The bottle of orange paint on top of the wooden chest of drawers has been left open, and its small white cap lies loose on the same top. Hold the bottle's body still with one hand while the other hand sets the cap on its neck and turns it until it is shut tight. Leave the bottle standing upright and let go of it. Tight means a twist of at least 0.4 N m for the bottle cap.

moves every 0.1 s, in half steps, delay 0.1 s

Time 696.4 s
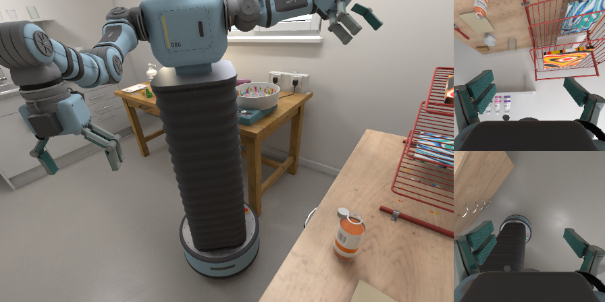C533 R424562338500600500400500490120e419524395 L584518399551563442577496563120e591498478

hold
R500504500 L500504500
R500516500e500518500 L500516500e500518500
R500532500e500534500 L500534500e501532502
R500550500e500550500 L501550502e499552498
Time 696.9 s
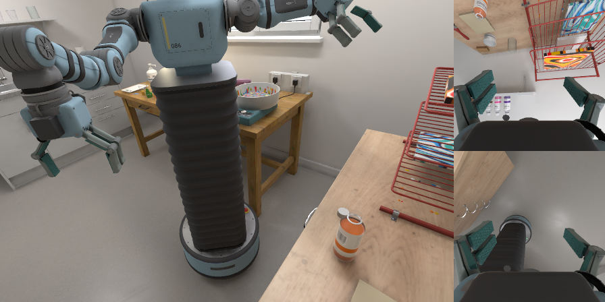C533 R424566338500600500400500490120e419527395 L584523399551564442577496563120e591502478

R500552500e500550500 L501552502e500558496
R500550500e500548500 L501550502e501552497
R500546500e500546500 L501548502e500546500
R500542500e500544500 L501542502e500542500
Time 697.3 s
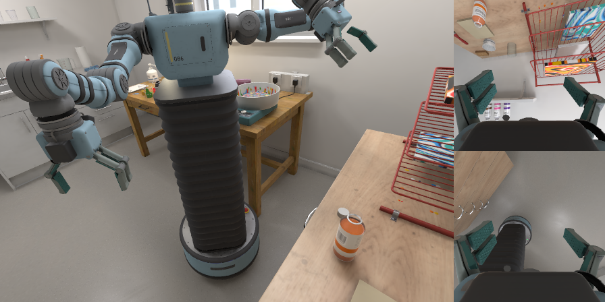C533 R424578338500600500400500490120e419538395 L584534399551564442577496564120e591514477

R499534503e500540500 L499534503e498534505
R499518503e499526498 L499518503e499516507
R500504500
L500498500
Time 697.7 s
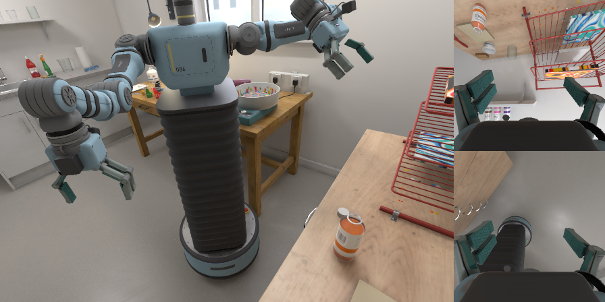C533 R424582338500600500400500490120e419544395 L584538399551564442577496563120e591519478

hold
hold
hold
L499502498499498503500
L502510490492490511500e501524493
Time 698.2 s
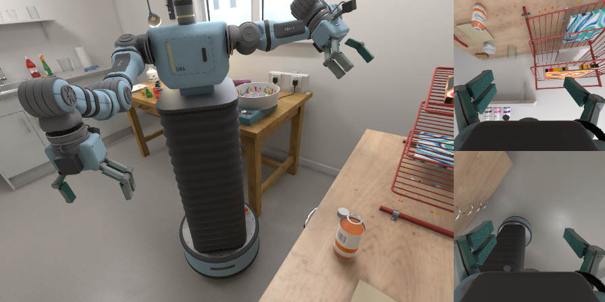C533 R424582338500600500400500490120e419544395 L584538399551564442577496564120e591518478

L505520479481478525500e504560476
L505534469473466540500e498588461
L503550461468456552500e491606451
L495560458466450557500
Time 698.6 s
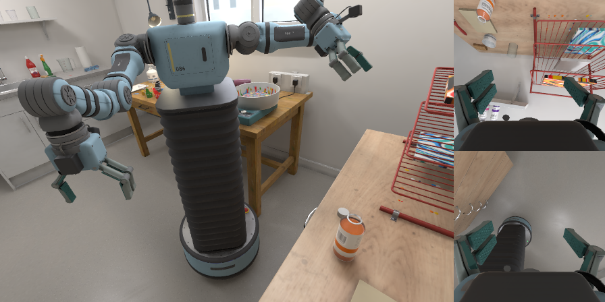C533 R424582338500600500400500490120e419544395 L585542395548565441566518573120e591529473

L485566461470450557500
L480560468478454551500
L480546477487466537500
L485526487493480521500
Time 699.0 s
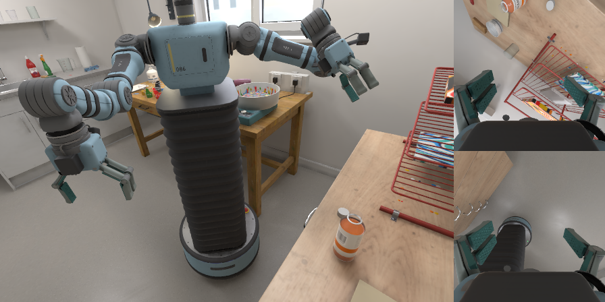C533 R424582338500600500400500490120e419544395 L583557386540572443518555582120e583554458

L494510496
hold
hold
hold
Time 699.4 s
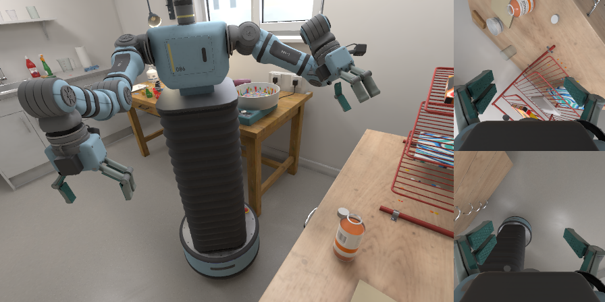C533 R424582338500600500400500490120e419544395 L582559385539573444510557581120e582555457

L498508492496494506500
L497516484493484517495
L491526473489472528500
L489534465486464534493
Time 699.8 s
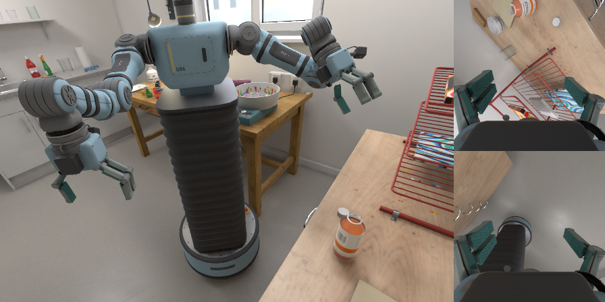C533 R424582338500600500400500490120e419544395 L581561383537575444498560580116e578560454

L486540458485460537500
L483538457485458537497
L482536460486458536500
L482534460487456537497
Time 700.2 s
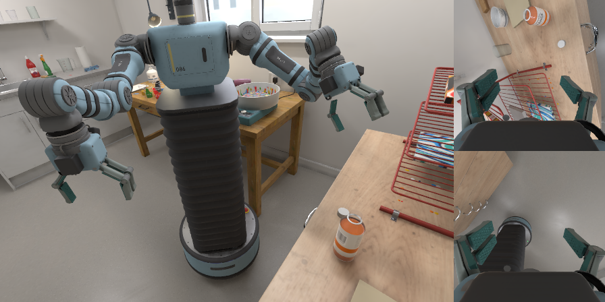C533 R424582338500600500400500490120e419544395 L578570374532579447459562567109e568568444

L480534459489456537500
L479534457488456535497
L476534456488454535500
L476532456490454534497
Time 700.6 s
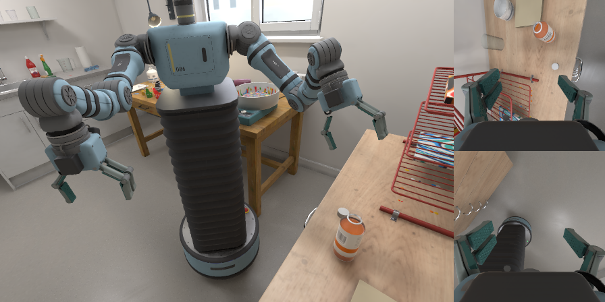C533 R424582338500600500400500490120e419544395 L574577365527583451425550543103e558571436

L476532456490454534500
L475532454490454534497
L475532454490454534500
L475532454491454531497
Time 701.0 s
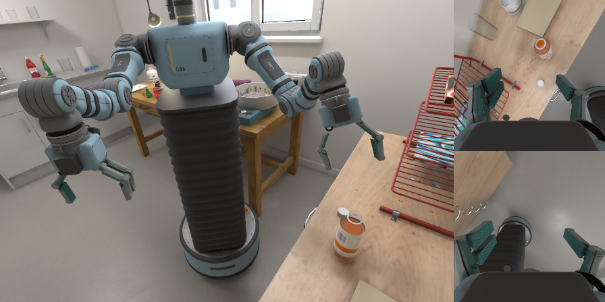C533 R424582338500600500400500490120e419544395 L569585355521586454405529510096e549571428

L475534454491452531500
L474534457491454531500
L479530466492462524500
L487522478493474517500
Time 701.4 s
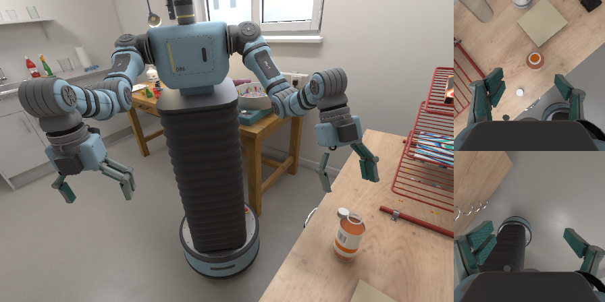C533 R424582338500600500400500490120e419544395 L564592345516588456403506476093e543569423

L493512490495486509500
L499502498
hold
hold
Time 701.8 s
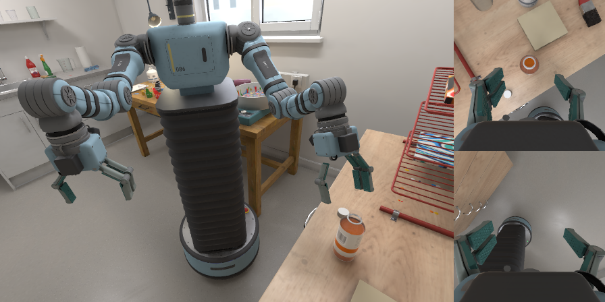C533 R424582338500600500400500490120e419544395 L562594343516588456405500468093e542569422

L504516489500502500496
L506538477500500500485
L510562466
L512576461498500501490
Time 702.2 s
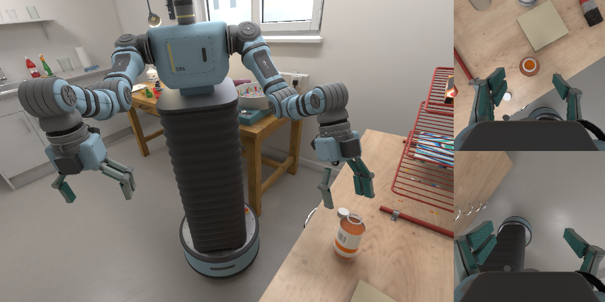C533 R424582338500600500400500490120e419544395 L564600340515589456405500468078e541567420

L510572462
L509560469
L506536481
L503518492498500496475
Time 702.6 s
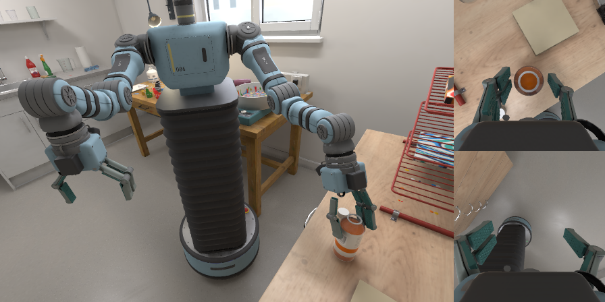C533 R424582338500600500400500490120e419544395 L566614333514589456405499468070e540561416

hold
hold
hold
hold
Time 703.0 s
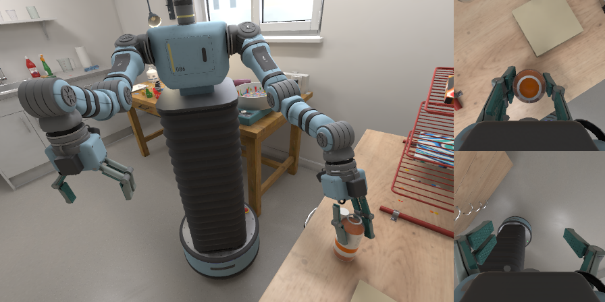C533 R424582338500600500400500490120e419544395 L566616332516588456405501468050e540560415

L500500500498500501492
hold
L500500500
L500500500500500500504
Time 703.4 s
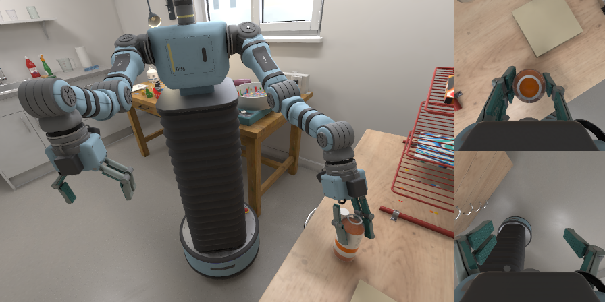C533 R424582338500600500400500490120e419544395 L566616332515588455405500468050e540560415

R502502499 L499498498
R509510500496494496500 L497490499
R521520501488488490495 L494476501
R535536503480480481500 L487458504500502500500
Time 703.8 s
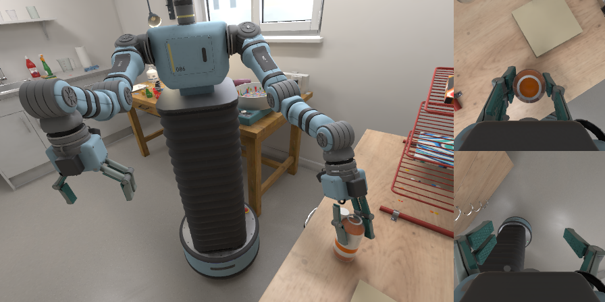C533 R426584338502600498401502487120e419548396 L566615332515588455405500468050e540561415

R549550505474472475492 L476448505500506500500
R555556511471468472500 L456450506500514500500
R554556516468468471496 L437462509500522500500
R555554517465468470500 L419480513500530500500
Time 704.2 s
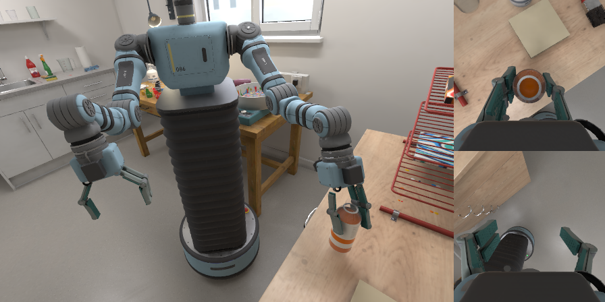C533 R436594339521596481407514466109e418567406 L559605333513588454403501475050e537565417

R554552520465468470496 L405494516501536502500
R556550524465468470500 L400500518501538502500
R555548526463470471496 L399502521500538500500
R555546531463470471500 L400508523500540500500
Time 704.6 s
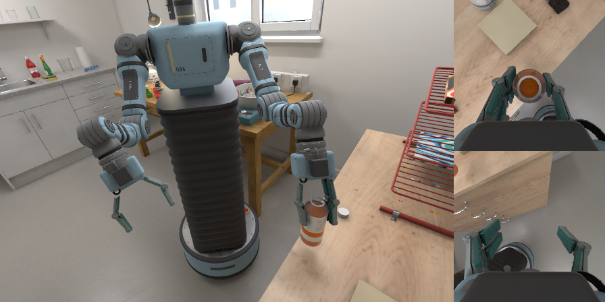C533 R448605343546582466422520441101e416583420 L539604336501588452400501500050e529572421

R554546533463472469496 L399514525501540502500
R555544535463474471500 L401520524501538502500
R553542536464476473497 L401524526501538502500
R553538534467478474500 L402526528501540502500
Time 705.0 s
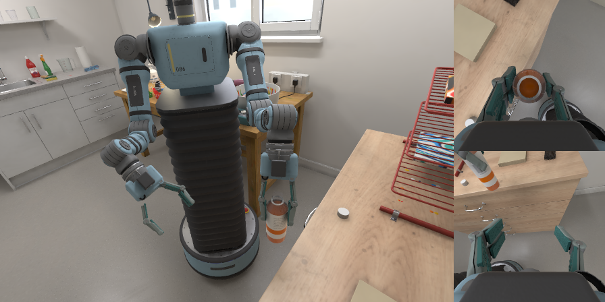C533 R460615350568560458439515422092e415591434 L518607341488588454404501528050e519578425

R554536533468482476496 L403524530500540500500
R552530528470486479500 L411522528500536500500
R549526523473490482500 L419520526501532502500
R539518516480494486500 L440514518501524502500
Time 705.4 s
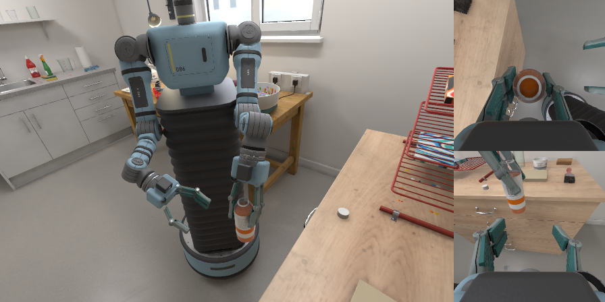C533 R472622356582538457452505413087e419594441 L498613347476588459415502553050e508580428

R528512511487496491500 L463508511500516500500
L483502506
R503502501
L499498503501500502500
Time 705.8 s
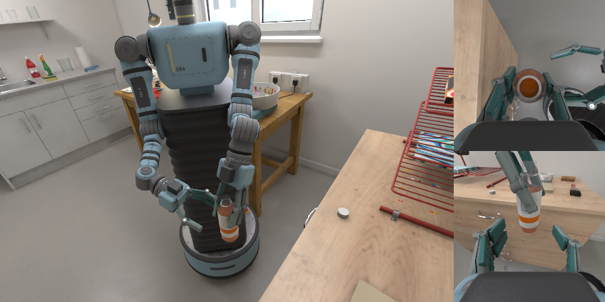C533 R477624358585529456454500411087e420594442 L491615349472588462421501561050e506581429

hold
R501500502
R503500501500500500494
R514504493
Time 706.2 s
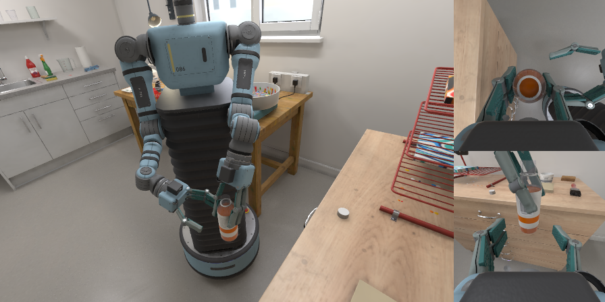C533 R477624358585529456454500411087e420594442 L491615349471588462421501561050e506581429

R530510485500500500486
R549516473
R560520468500500500495
R557520472
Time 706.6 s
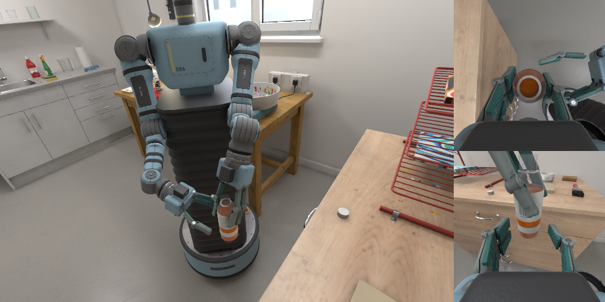C533 R485627354585529456454500411070e426589433 L491615349472588462421501561050e506581429

R545516478
R529510486
R514506493
R505502497
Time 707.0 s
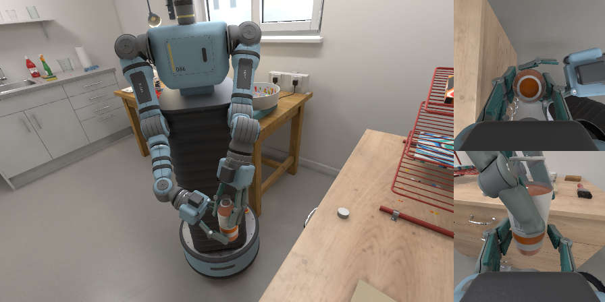C533 R493630349585528456454500411069e430584425 L491615349472588462421501561050e506581429

hold
L500498500
R500500500501500502474
hold
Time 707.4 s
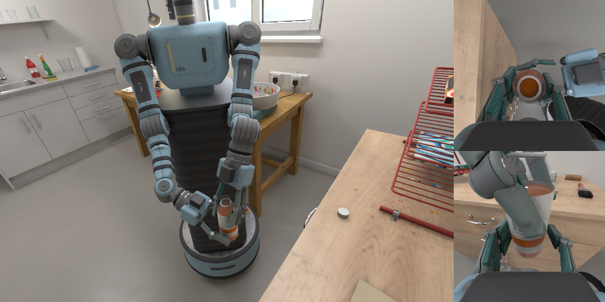C533 R494630349585529456454500411068e430583425 L491615349472588462421501561050e506580429

hold
hold
hold
R500498500
R500498500500502500492
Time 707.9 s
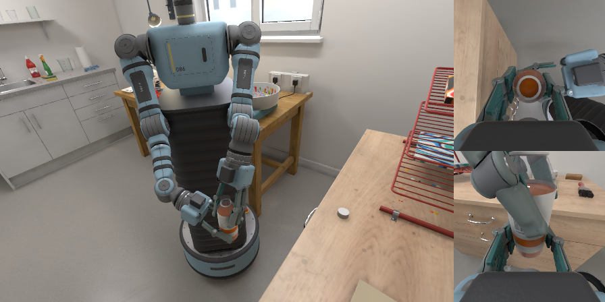C533 R494630349585530456454500411049e430583425 L491615349471588462421501561050e506580429

hold
hold
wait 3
L501500502500500500520
hold
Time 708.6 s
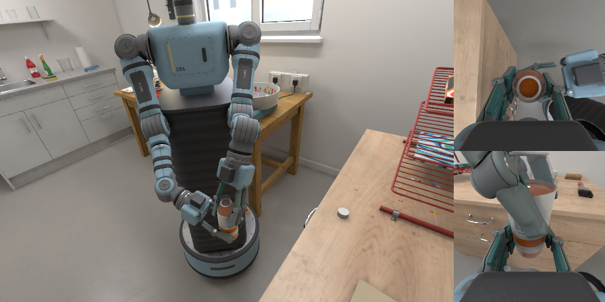C533 R494630349585530456454500411048e430584425 L491615349471588462421501561050e506581429

hold
hold
hold
L498500501
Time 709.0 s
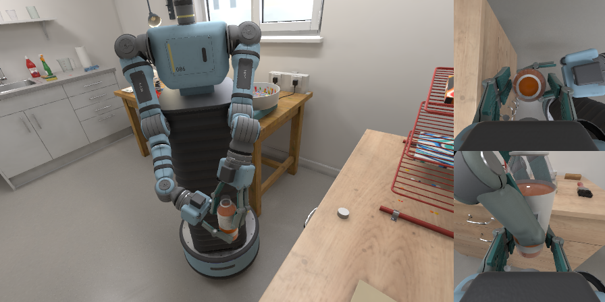C533 R494630349584530456453500412048e430584425 L491615349471588462421501561070e506581429

L503498505
L514492515
L530484530500498500500
L544480545
L561482552502494499500
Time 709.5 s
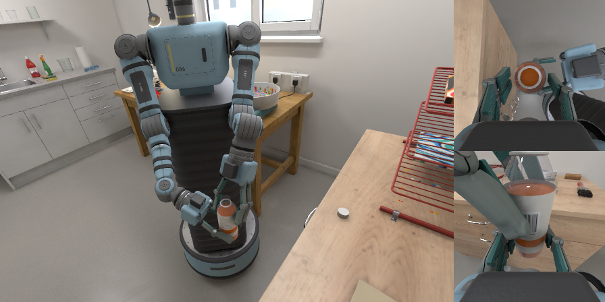C533 R494630349585530456453500411048e430584425 L495612354472588461420501560070e509584433

L576488550506486499500
L586498538508476498497
L587508522508468498500
L588514512508462498500
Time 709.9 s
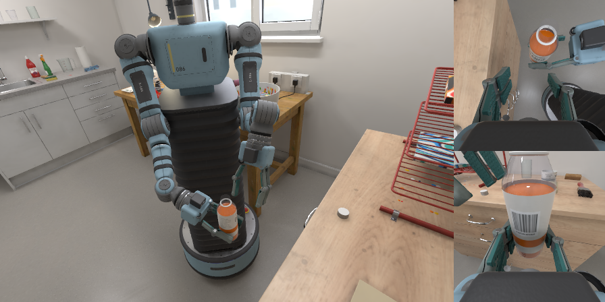C533 R494630349585530456453500411048e430584425 L509610362476589461415500552070e518588438

L589514508506460499500
L586514507506462499500
L586514507506462499500
L586514507505460497500
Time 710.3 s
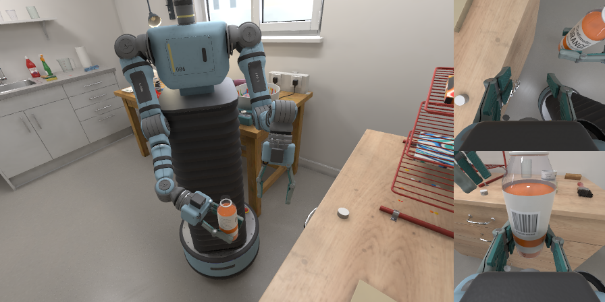C533 R494630349585530456453500412048e430584425 L530614364489591460403498523067e534588441

L583514506505460497497
L586514507504460498500
L584512508504462498500
L583512510505462497500
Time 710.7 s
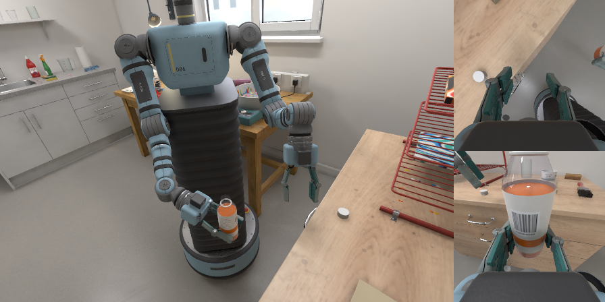C533 R494630349585530456453500412048e430584425 L549617365500593462400498494064e543585443

L583512510504462498500
L583512510503462496500
L580512509503462496500
L569510508502468499500
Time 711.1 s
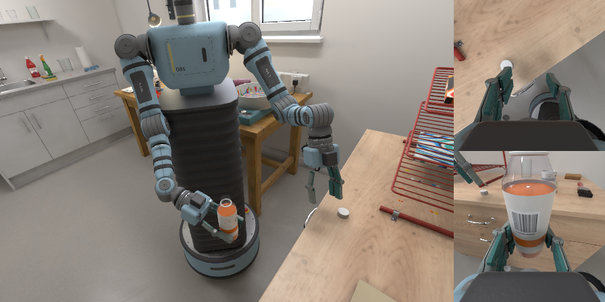C533 R494630349585530456453500412048e430584425 L567620367511594467406499466064e551582443

L548506507502476499500
L527502505501486497500
hold
L501498502
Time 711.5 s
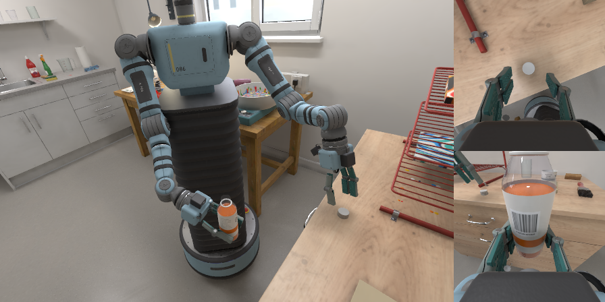C533 R494630349584530456453500412048e430584425 L576621368516594470412500452064e553580443

hold
L500500500
hold
hold
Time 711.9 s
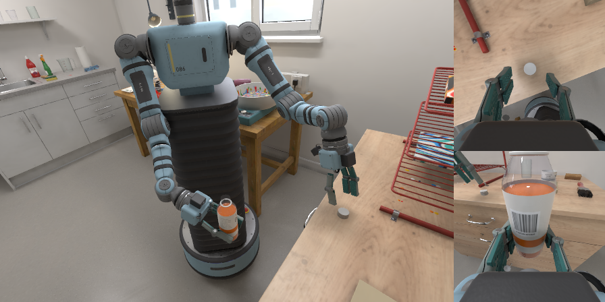C533 R494630349585530456453500412048e430584425 L576621368517594470412500452064e553580443

L502514495500500500492
L505530491500500500486
L505542488
L506544486
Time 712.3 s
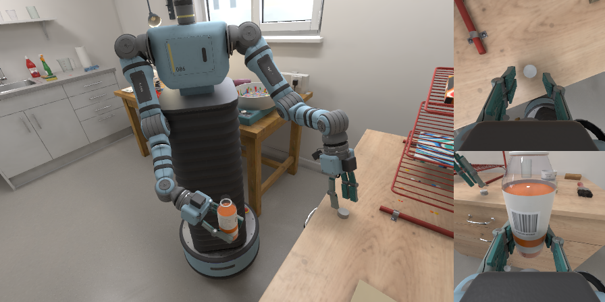C533 R494630349584530456453500412048e430584425 L577627367516594470412500452050e552580441

L505532488
L502516495
L500506500
hold
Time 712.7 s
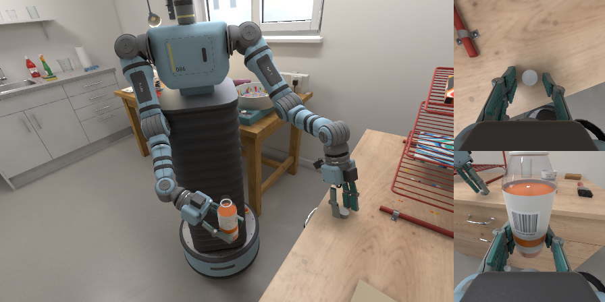C533 R494630349585530456453500412048e430584425 L578632365516594470412500452050e551580440

hold
L500500500500500500474
hold
hold
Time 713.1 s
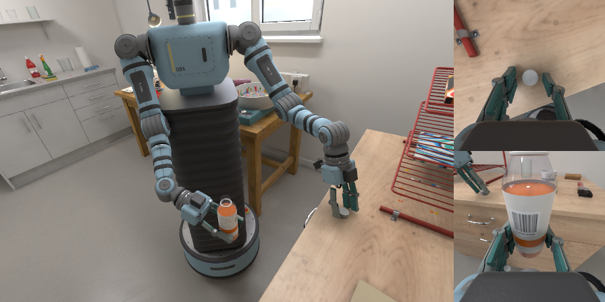C533 R494630349585530456453500412048e430584425 L578632365516594470412500452041e551580440

L498498501
hold
hold
L500500500500500500494
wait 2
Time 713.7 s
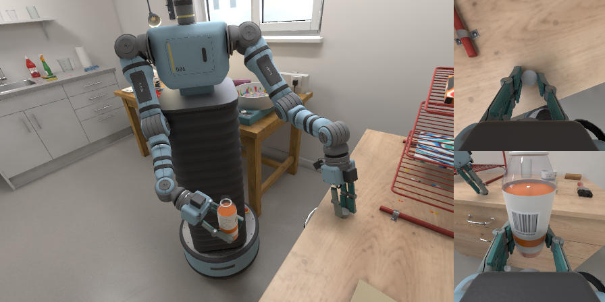C533 R494630349585530456453500412048e430584425 L578632365516594470412500452029e551580440

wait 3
L498490501
L496478500
L489456496497506499500
L481436494497512499500
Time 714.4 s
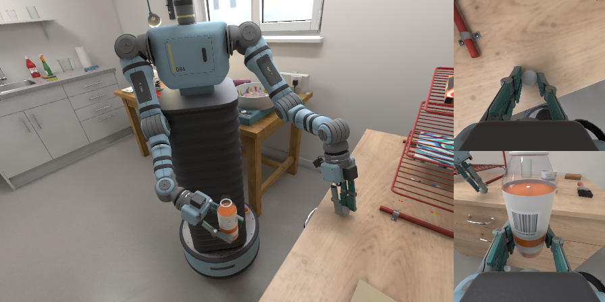C533 R494630349585530456453500412048e430584425 L577629365516594470412500453029e551580440

L469430491496522502500
L455434486495530503500
L442446486495534503500
L432454484494538505500
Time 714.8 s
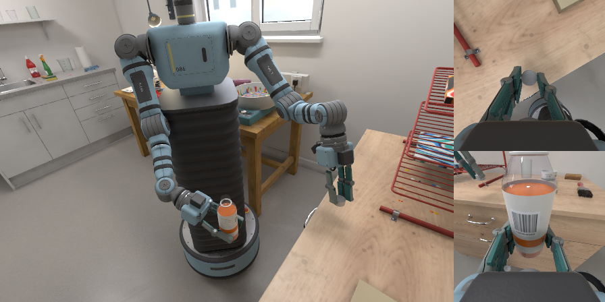C533 R494630349585530456453500412048e430584425 L568614362510592463404499472029e551579439

L429460486494540505500
L427464487493540504500
L427466487493538504500
L427464487491538504500
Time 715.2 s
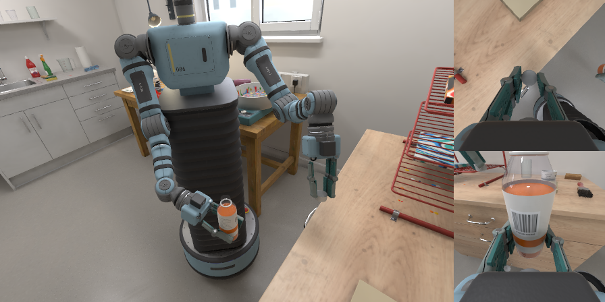C533 R494630349585530456453500412048e430584425 L554607360498591458400496496029e549580438

L428464489491538504500
L426464490491540504500
L426464490491540504500
L426464490491538504500
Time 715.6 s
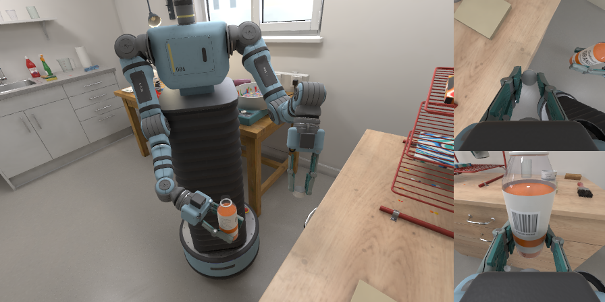C533 R494630349585530456453500412048e430584425 L539599357484588455403495524029e544580435

L424466491491538504500
L424470491490538503500
L420478492491538504500
L418482491491538504500
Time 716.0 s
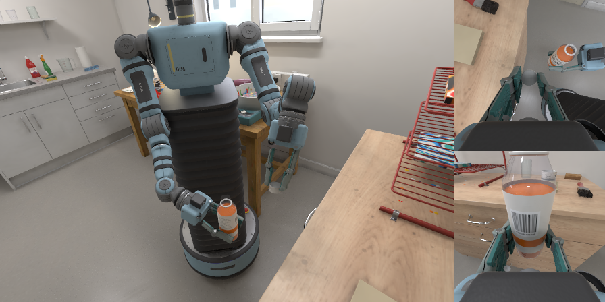C533 R494630349584530456453500412048e430584425 L521592355468584456415495553029e534579429

L419486493491538504500
L417490494488538504500
L421496494488536504500
L430502494491530504500
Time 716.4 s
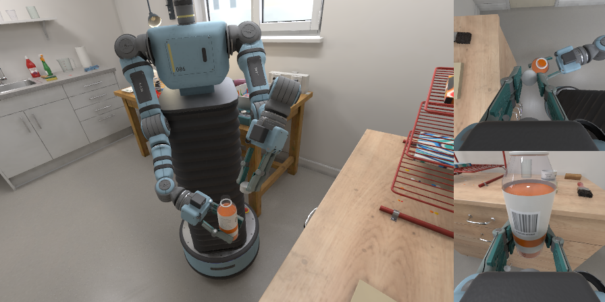C533 R494630349584530456453500412048e430584425 L503590353455580461433499574029e524578425

L449506496495520503500
L468506498496512502500
L487502500498506501500
hold
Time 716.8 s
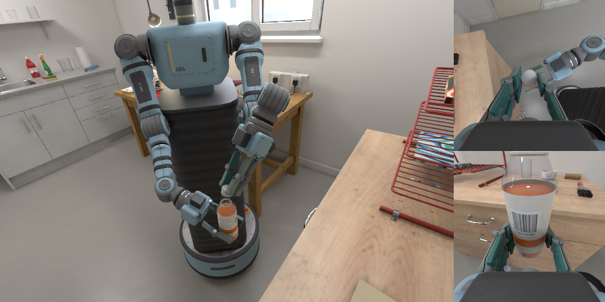C533 R494630349585530456453500412048e430584425 L496591353450578464442500581029e520578425

L501500502
hold
hold
L499504503
L499508503499500498500
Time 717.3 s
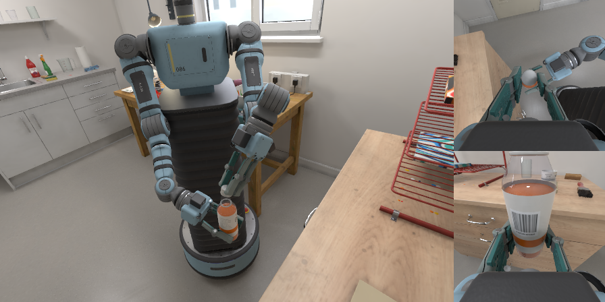C533 R494630349585530456453500412048e430584425 L496592353450578464442500581029e520578425

L499510503
L499510503
L498510501
L497506499
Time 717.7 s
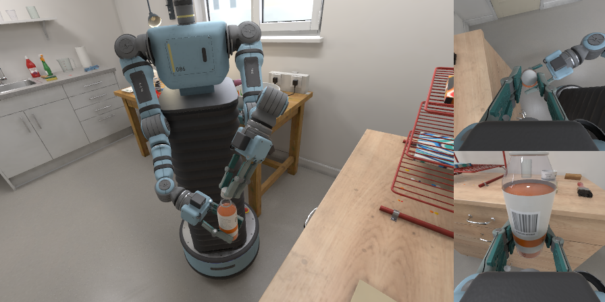C533 R494630349585530456453500412048e430584425 L495594353450579464442501581029e519579426

L496502497
L494500496
L492500497502500495500
L494500496509500487500
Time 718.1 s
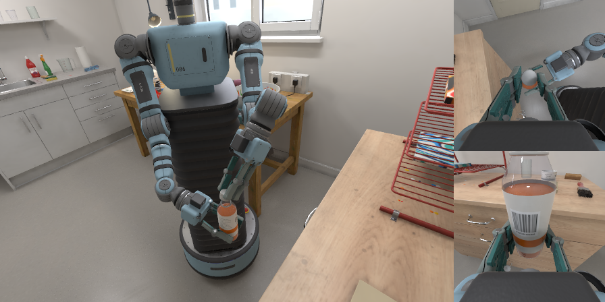C533 R494630349585530456453500412048e430584425 L494595352451580464442501581029e518578425

L494500496514500480500
L495502498517500476500
L495502498515500477500
L497504499514500480500
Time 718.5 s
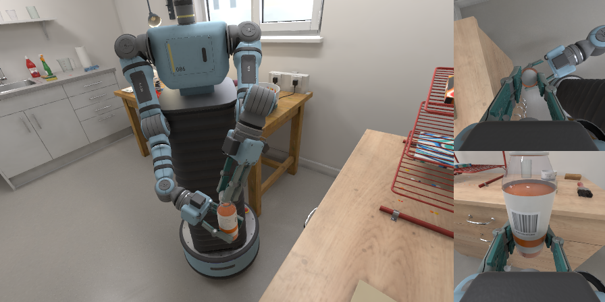C533 R494630349585530456453500412048e430584425 L493595351464590474442501582029e511572419

L498506501510500484500
L499508503
hold
L501502502500498500500
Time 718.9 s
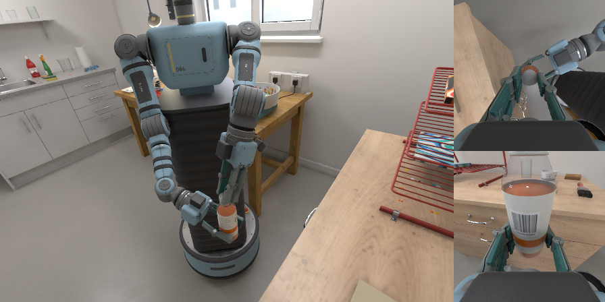C533 R494630349585530456453500411048e430584425 L493597351471593478442501582029e509569418

R500498500500500500500
hold
hold
R500498500500500500490 L500502500500500500513
hold
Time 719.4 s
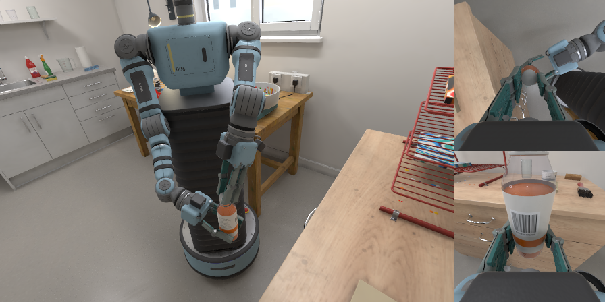C533 R494630349585530456454500411048e430584425 L493597351471593478442501581029e509569418

hold
hold
L500500500504500494500
L497502499512500483500
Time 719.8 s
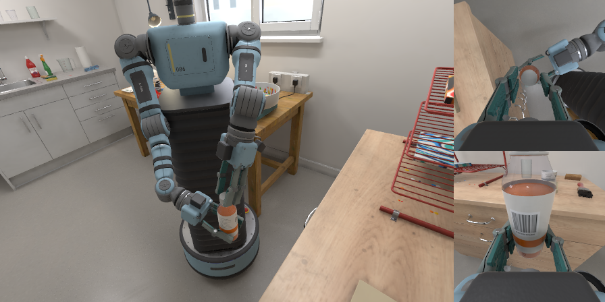C533 R494630349585530456454500411048e430584425 L493597351472593479442501581043e508569418

R498498501 L496502500517500476500
L495502498519500475500
L495502498518500473500
L497502499516500474500
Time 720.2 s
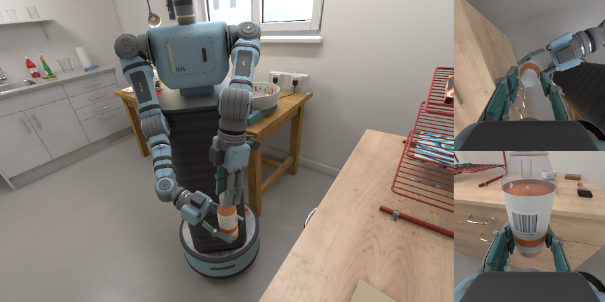C533 R494630349585530456453500411048e430584425 L492598351485598490442500581043e504562413

L497500499514476482500
L498498501507432492500
L498498501501402497500
L500498500498392501500
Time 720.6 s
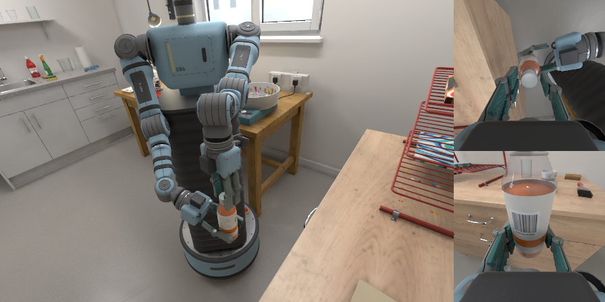C533 R494630349585530456454500411048e430584425 L492598351500600499419500558043e501552410

L500498500499390503500
L501500502501388502500
L501500502501390502500
L500500500501392502500
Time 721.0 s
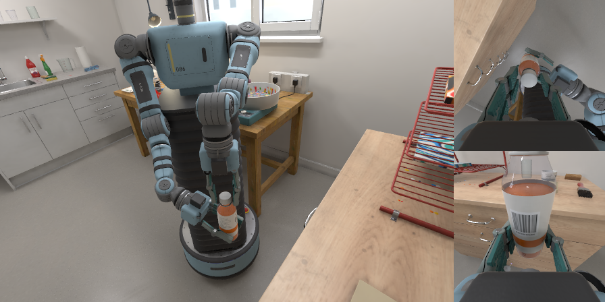C533 R494630349585530456454500411048e430584425 L492598351500600499401500490043e501553410

L500500500501390502500
L500498500498390501500
L499498503498390501500
L499500503501390502500
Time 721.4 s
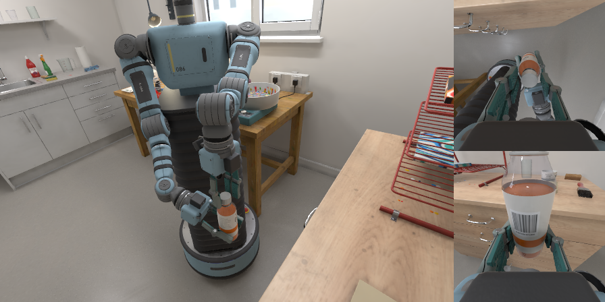C533 R494630349585530456454500411048e430584425 L492598350500600499447499415043e501553410

L500500500501388502500
L500498500501392502500
L500498500501390502500
L500500500500392500500
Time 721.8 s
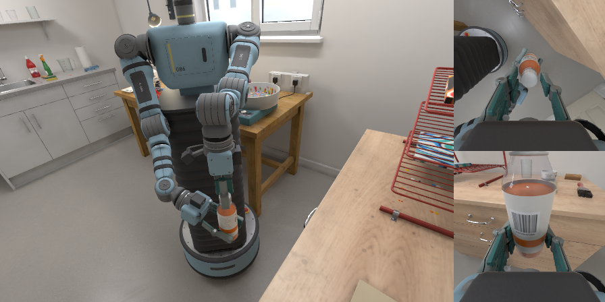C533 R494630349585530456454500411048e430584425 L492598351500600499517499401043e501552410

L501500502500416500500
L499500503498458501500
hold
L498498501500500500500
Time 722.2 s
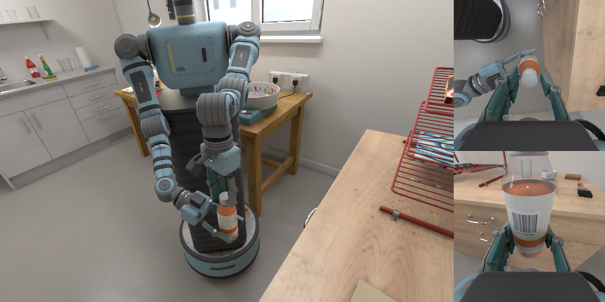C533 R494630349585530456454500411048e430584425 L492598351500600499569499428043e501553410

L500498500500500500460
L500500500500500500460
L501500502500500500462
hold
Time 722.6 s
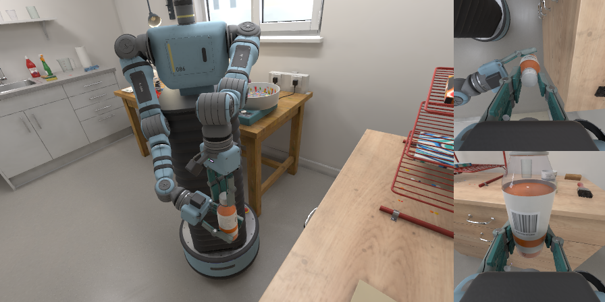C533 R494630349585530456454500411048e430584425 L492598350500600499569499428029e501553410

hold
hold
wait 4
L499500503500546500500
L499500503500592500500
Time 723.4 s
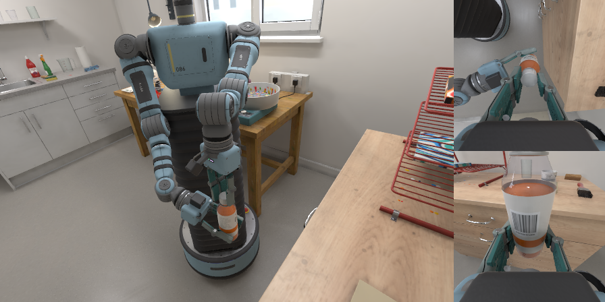C533 R494630349585530456454500411048e430584426 L492598351500600498566499425029e501553410

L499500503501608497500
L499500503501610497500
L501500502501610497500
L501500502502608499500
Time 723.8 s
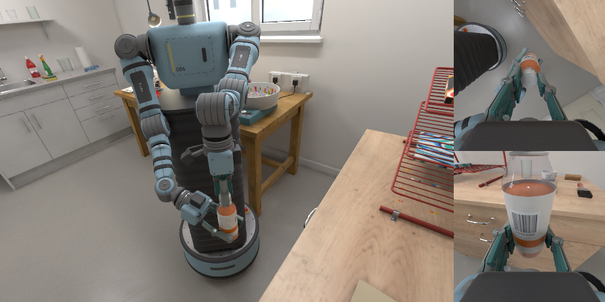C533 R494630349585529456454500411048e430584426 L492598351500600498492498400029e501553410

L501500502499608498500
L501500502499608498500
L501500502501608497500
L500500500501608497500
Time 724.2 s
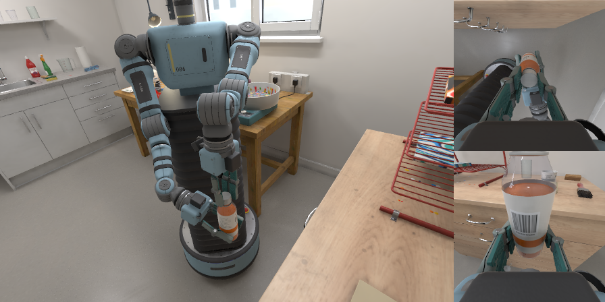C533 R494630349584530456454500411048e430584426 L492599351499600499423499437029e501553410

L498500501499612498500
L499500503499608498500
L501500502499608498500
L501500502499608498500
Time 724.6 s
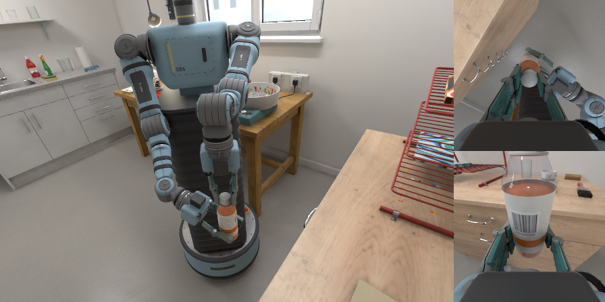C533 R494630349585530456454500411048e430584426 L492599351499600499401500513029e501553410

L500500500499608498500
L498500501499610498500
L498500501499612498500
L500500500499610498500
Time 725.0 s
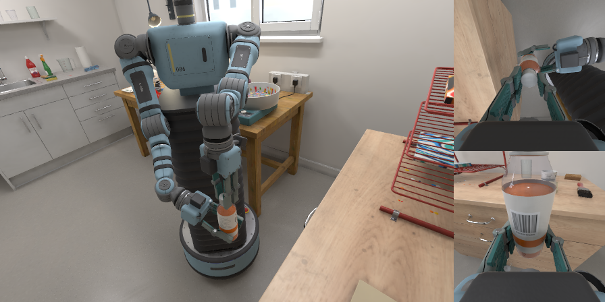C533 R494630349585529456453500411048e430584426 L492599351500600499442500581029e501553410

L500500500499610498500
L501500502500610500500
L501500502500602500500
L498500501498592501500
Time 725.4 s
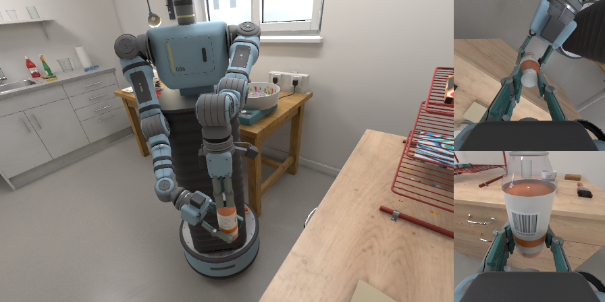C533 R494630349585530456454500411048e430584426 L492599351500600499518501598029e501553410

L498500501500574500500
L498500501500554500500
L499498503500530500500
hold
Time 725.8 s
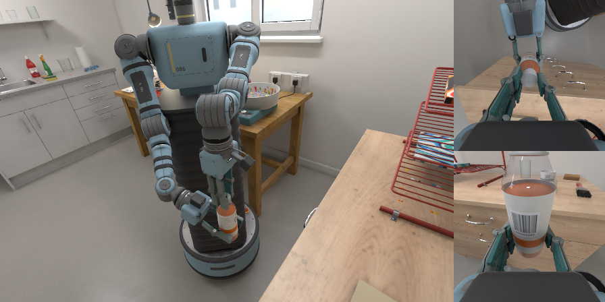C533 R494630349584529454452500412048e430584426 L492599351500600499559501581029e501553410

hold
L500500500500504500517
hold
hold
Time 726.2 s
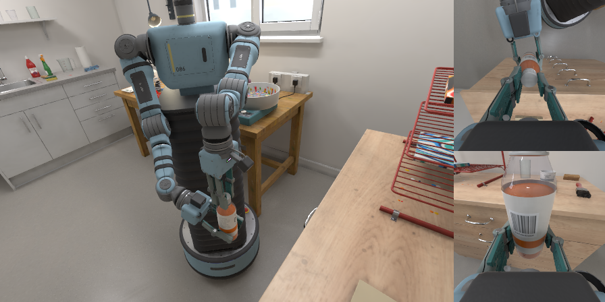C533 R494630349584530455453500412048e430584426 L492599351500600499562501578031e501553410

L501498502
L501498502500492500530
L501500502501454502500
L500500500499414503500
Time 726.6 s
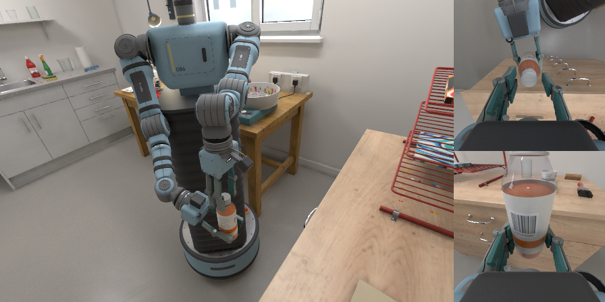C533 R494630349585530456454500411048e430584425 L492599351500600499558501582062e501553410

L500498500499394503500
L498498501501392502500
L499500503501390502500
L499500503501390502500
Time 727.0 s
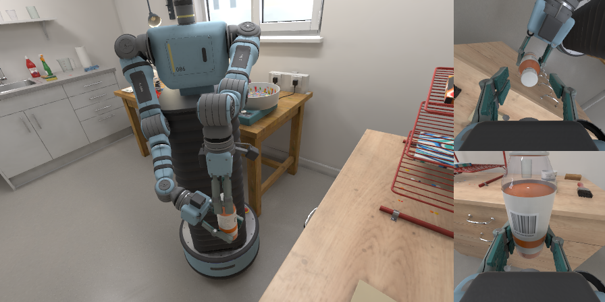C533 R494630349585530456454500411048e430584425 L492599351499600499484501599076e501553410

L500500500501390502500
L500502500501396502500
L498512501493436508500
L497524499483478515497
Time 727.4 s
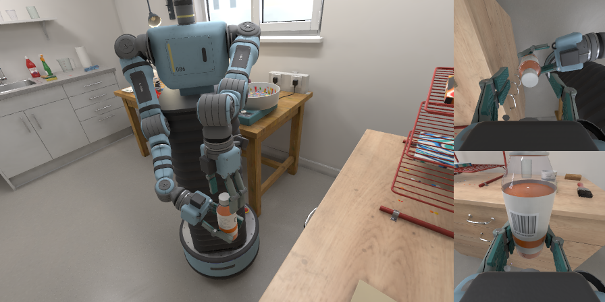C533 R494630349585530456454500411048e430584425 L492599351499600499425500566076e501553410

L499534498476500519500
L499538498472504520497
L499540498470504521500
L497540499470504521500
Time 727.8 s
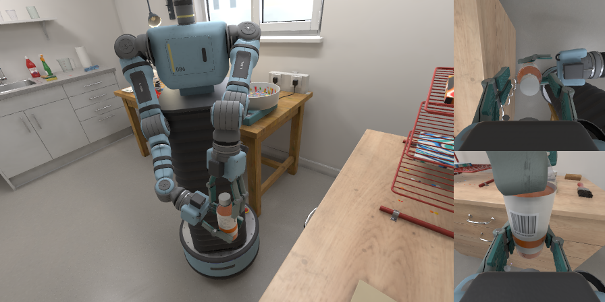C533 R494630349585530456454500411048e430584425 L491607350485597480419500559071e503571420

L497536499474504520500
L499528498477504516500
L499516498485502510500
hold
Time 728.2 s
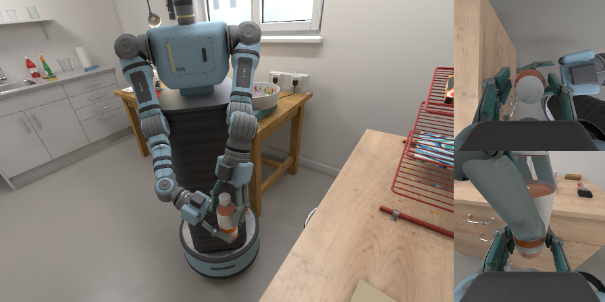C533 R494630349585530456454500411048e430584425 L491614350472589463421500561071e506580429

L499500503
L499500503500500500474
hold
hold
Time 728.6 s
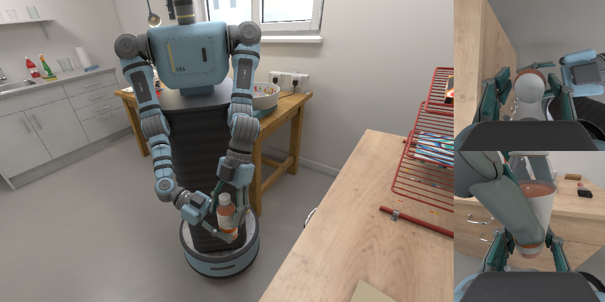C533 R494630349585530456454500411048e430584425 L491614350472588462421500561067e506580429

hold
hold
hold
L500498500500500500492
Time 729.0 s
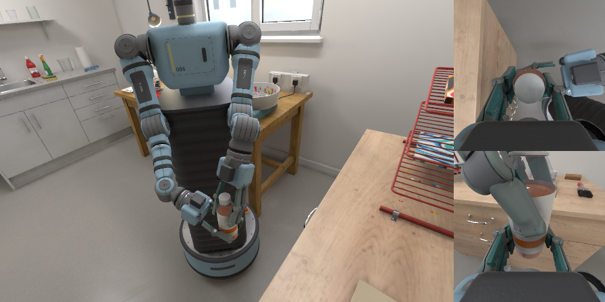C533 R494630349585530456454500411047e430584425 L491614350472588462421500561051e506580429

hold
hold
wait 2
R500500500499500498528
hold
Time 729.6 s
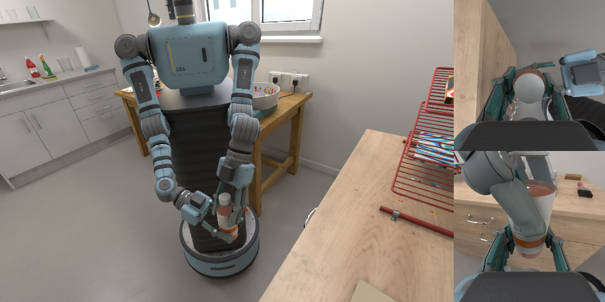C533 R494630349585529456454500411049e430583425 L491614350472588462421501561050e506580429

R498498501500500500500 L498498501500500500504
hold
hold
R501500502
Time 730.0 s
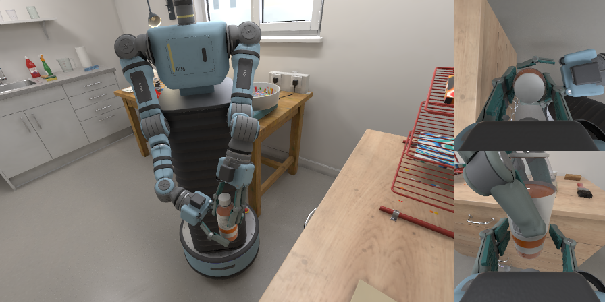C533 R494630349585529456454500411076e430584425 L491614350472588462421501561050e506580429

R499498503 L506496499
R493496504 L516492492
R482494509500500500507 L534488483500498500500
R474492515 L556482477500494500500
R469488520500500500509 L570476474500486500500
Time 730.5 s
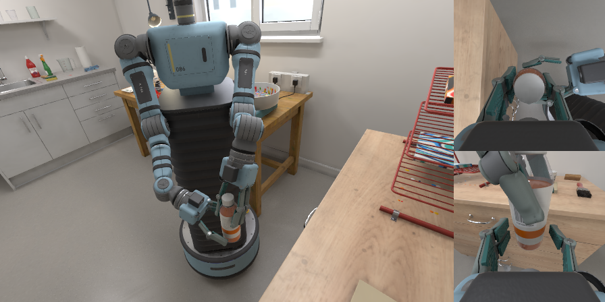C533 R491629350585530456453500411083e428587430 L496613347472588463420500560050e512578426

R465488519 L579474474500476500500
R465488519499500498505 L582476477499468498500
R467486519 L582476480499464498500
R470488517 L582478482499462498500
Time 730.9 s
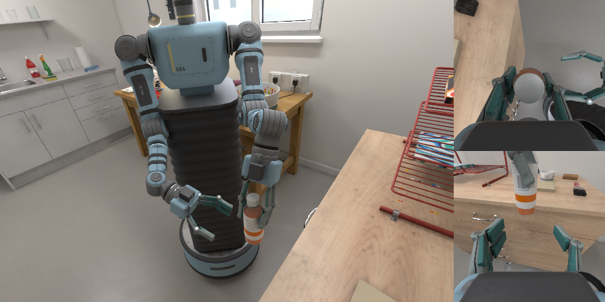C533 R484626354584530455453500412093e424592437 L513608342479588458410500544050e521575422

R479492512 L584478481499462498500
R489496505 L583482483500462500500
L585484483500460500500
R499500503500498500503 L586490484501462497500
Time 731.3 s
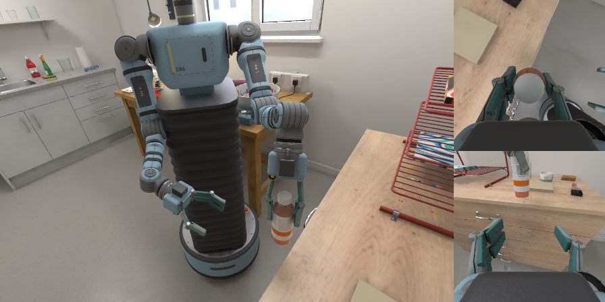C533 R480625356585529455453500412093e422593439 L531604337491589454401499517050e530571420

L584494485501464497500
R500498500 L583496488499462498500
L584496490499462498500
L579502492499464498500
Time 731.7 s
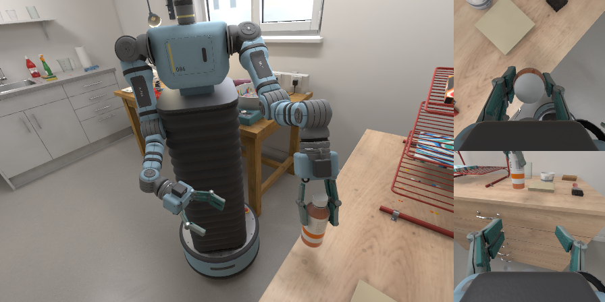C533 R480625356585530456454500411096e422593439 L550603334505589454401500489050e536566417

L573512495499468498500
L556524497499476498500
L537536498499488498500
L520538499499494498500
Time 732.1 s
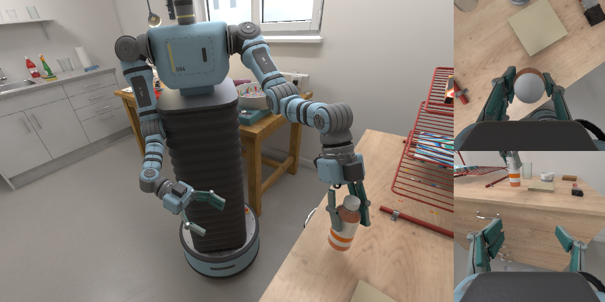C533 R480625356585530456454500411096e422593439 L564608333514589456405500469050e540561416

L509530500
L503518501
hold
hold
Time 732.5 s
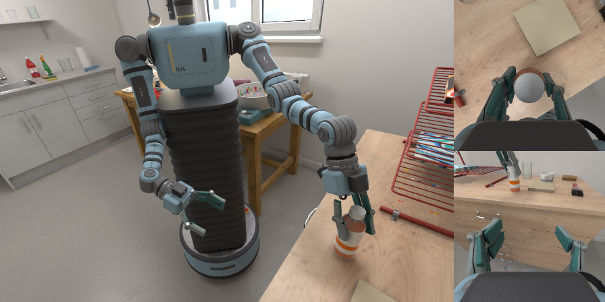C533 R480625356585530456454500411096e422593439 L566613332515589456405500468050e540560415

hold
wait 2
L497498499
hold
hold
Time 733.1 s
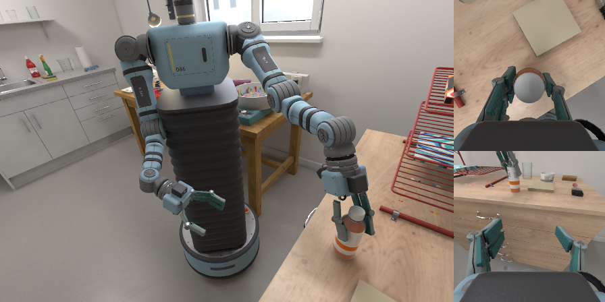C533 R480625356585530456454500411096e422593439 L566614332515589456405500468050e540560415

L500498500
hold
hold
L498500501
L498504501499500498500
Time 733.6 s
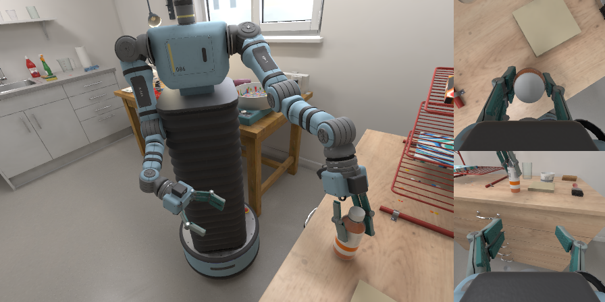C533 R480625356585530456454500411096e422593439 L566614332515589456405500468050e540560415

L500508500
L501506502497500499500
L499502503
hold
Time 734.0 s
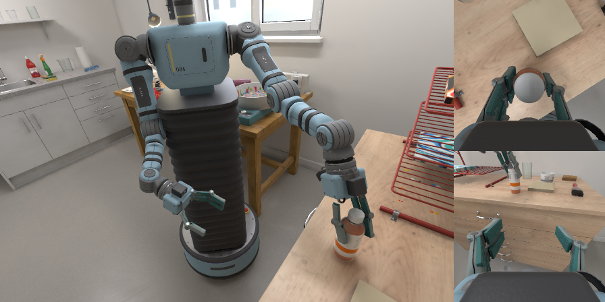C533 R480625356585530456454500411096e422593439 L566615332516588455405501468050e540561416

hold
L500502500500500500520
hold
L500500500
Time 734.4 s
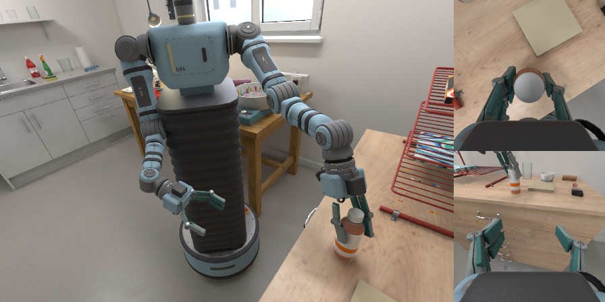C533 R480625356585530456454500411096e422593439 L566616332516588455405501468055e540561416

hold
hold
hold
L499494503
L497484508
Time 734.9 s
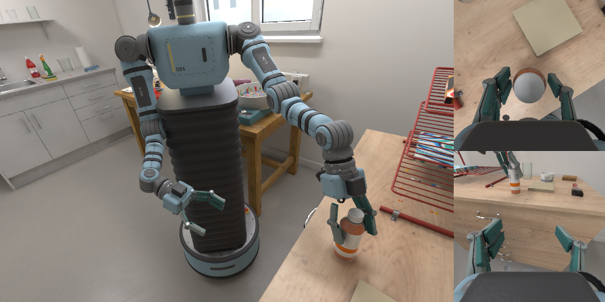C533 R480625356585530456454500411096e422593439 L566615332516588455405501468070e540562416

L495470516500500500509
L491452527
L488436535500502500514
L487430537
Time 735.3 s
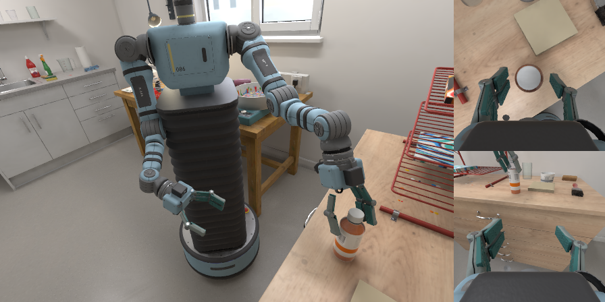C533 R480625356585529456454500411096e422593439 L564607337516588454405501468081e541568421

L487428537503500501507
L488432535
L492446529503500501503
L494462519
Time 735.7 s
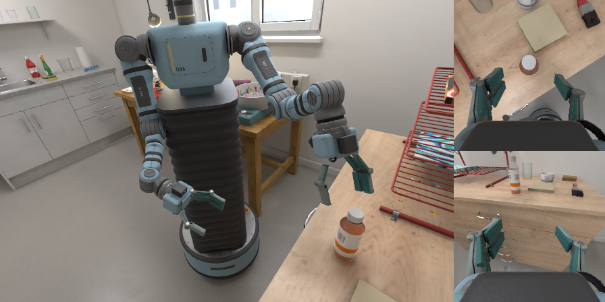C533 R480625356585529456454500411096e422593439 L562592344516587454405501468094e543569423

L496480511
L498492505
L501498502
hold
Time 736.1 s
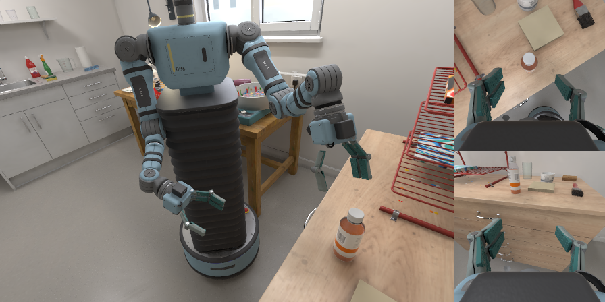C533 R480625356585530456454500411096e422593439 L561588346516588455405501468095e543569423

hold
hold
hold
hold
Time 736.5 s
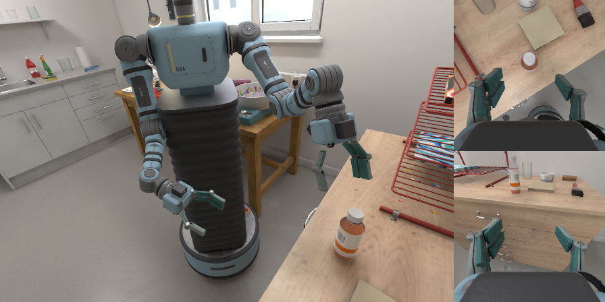C533 R480625356585530456454500411096e422593439 L561588346516588455405501468095e543569423

hold
hold
hold
hold
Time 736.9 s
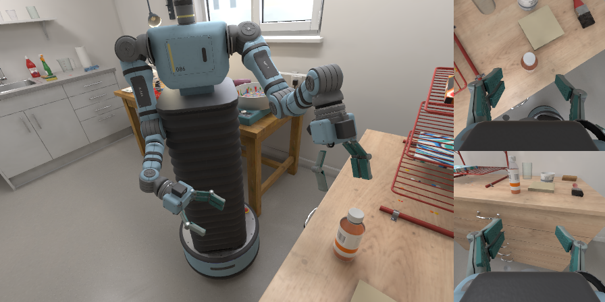C533 R480625356585530456454500411096e422593439 L561588346516588455405501468095e543569423

done
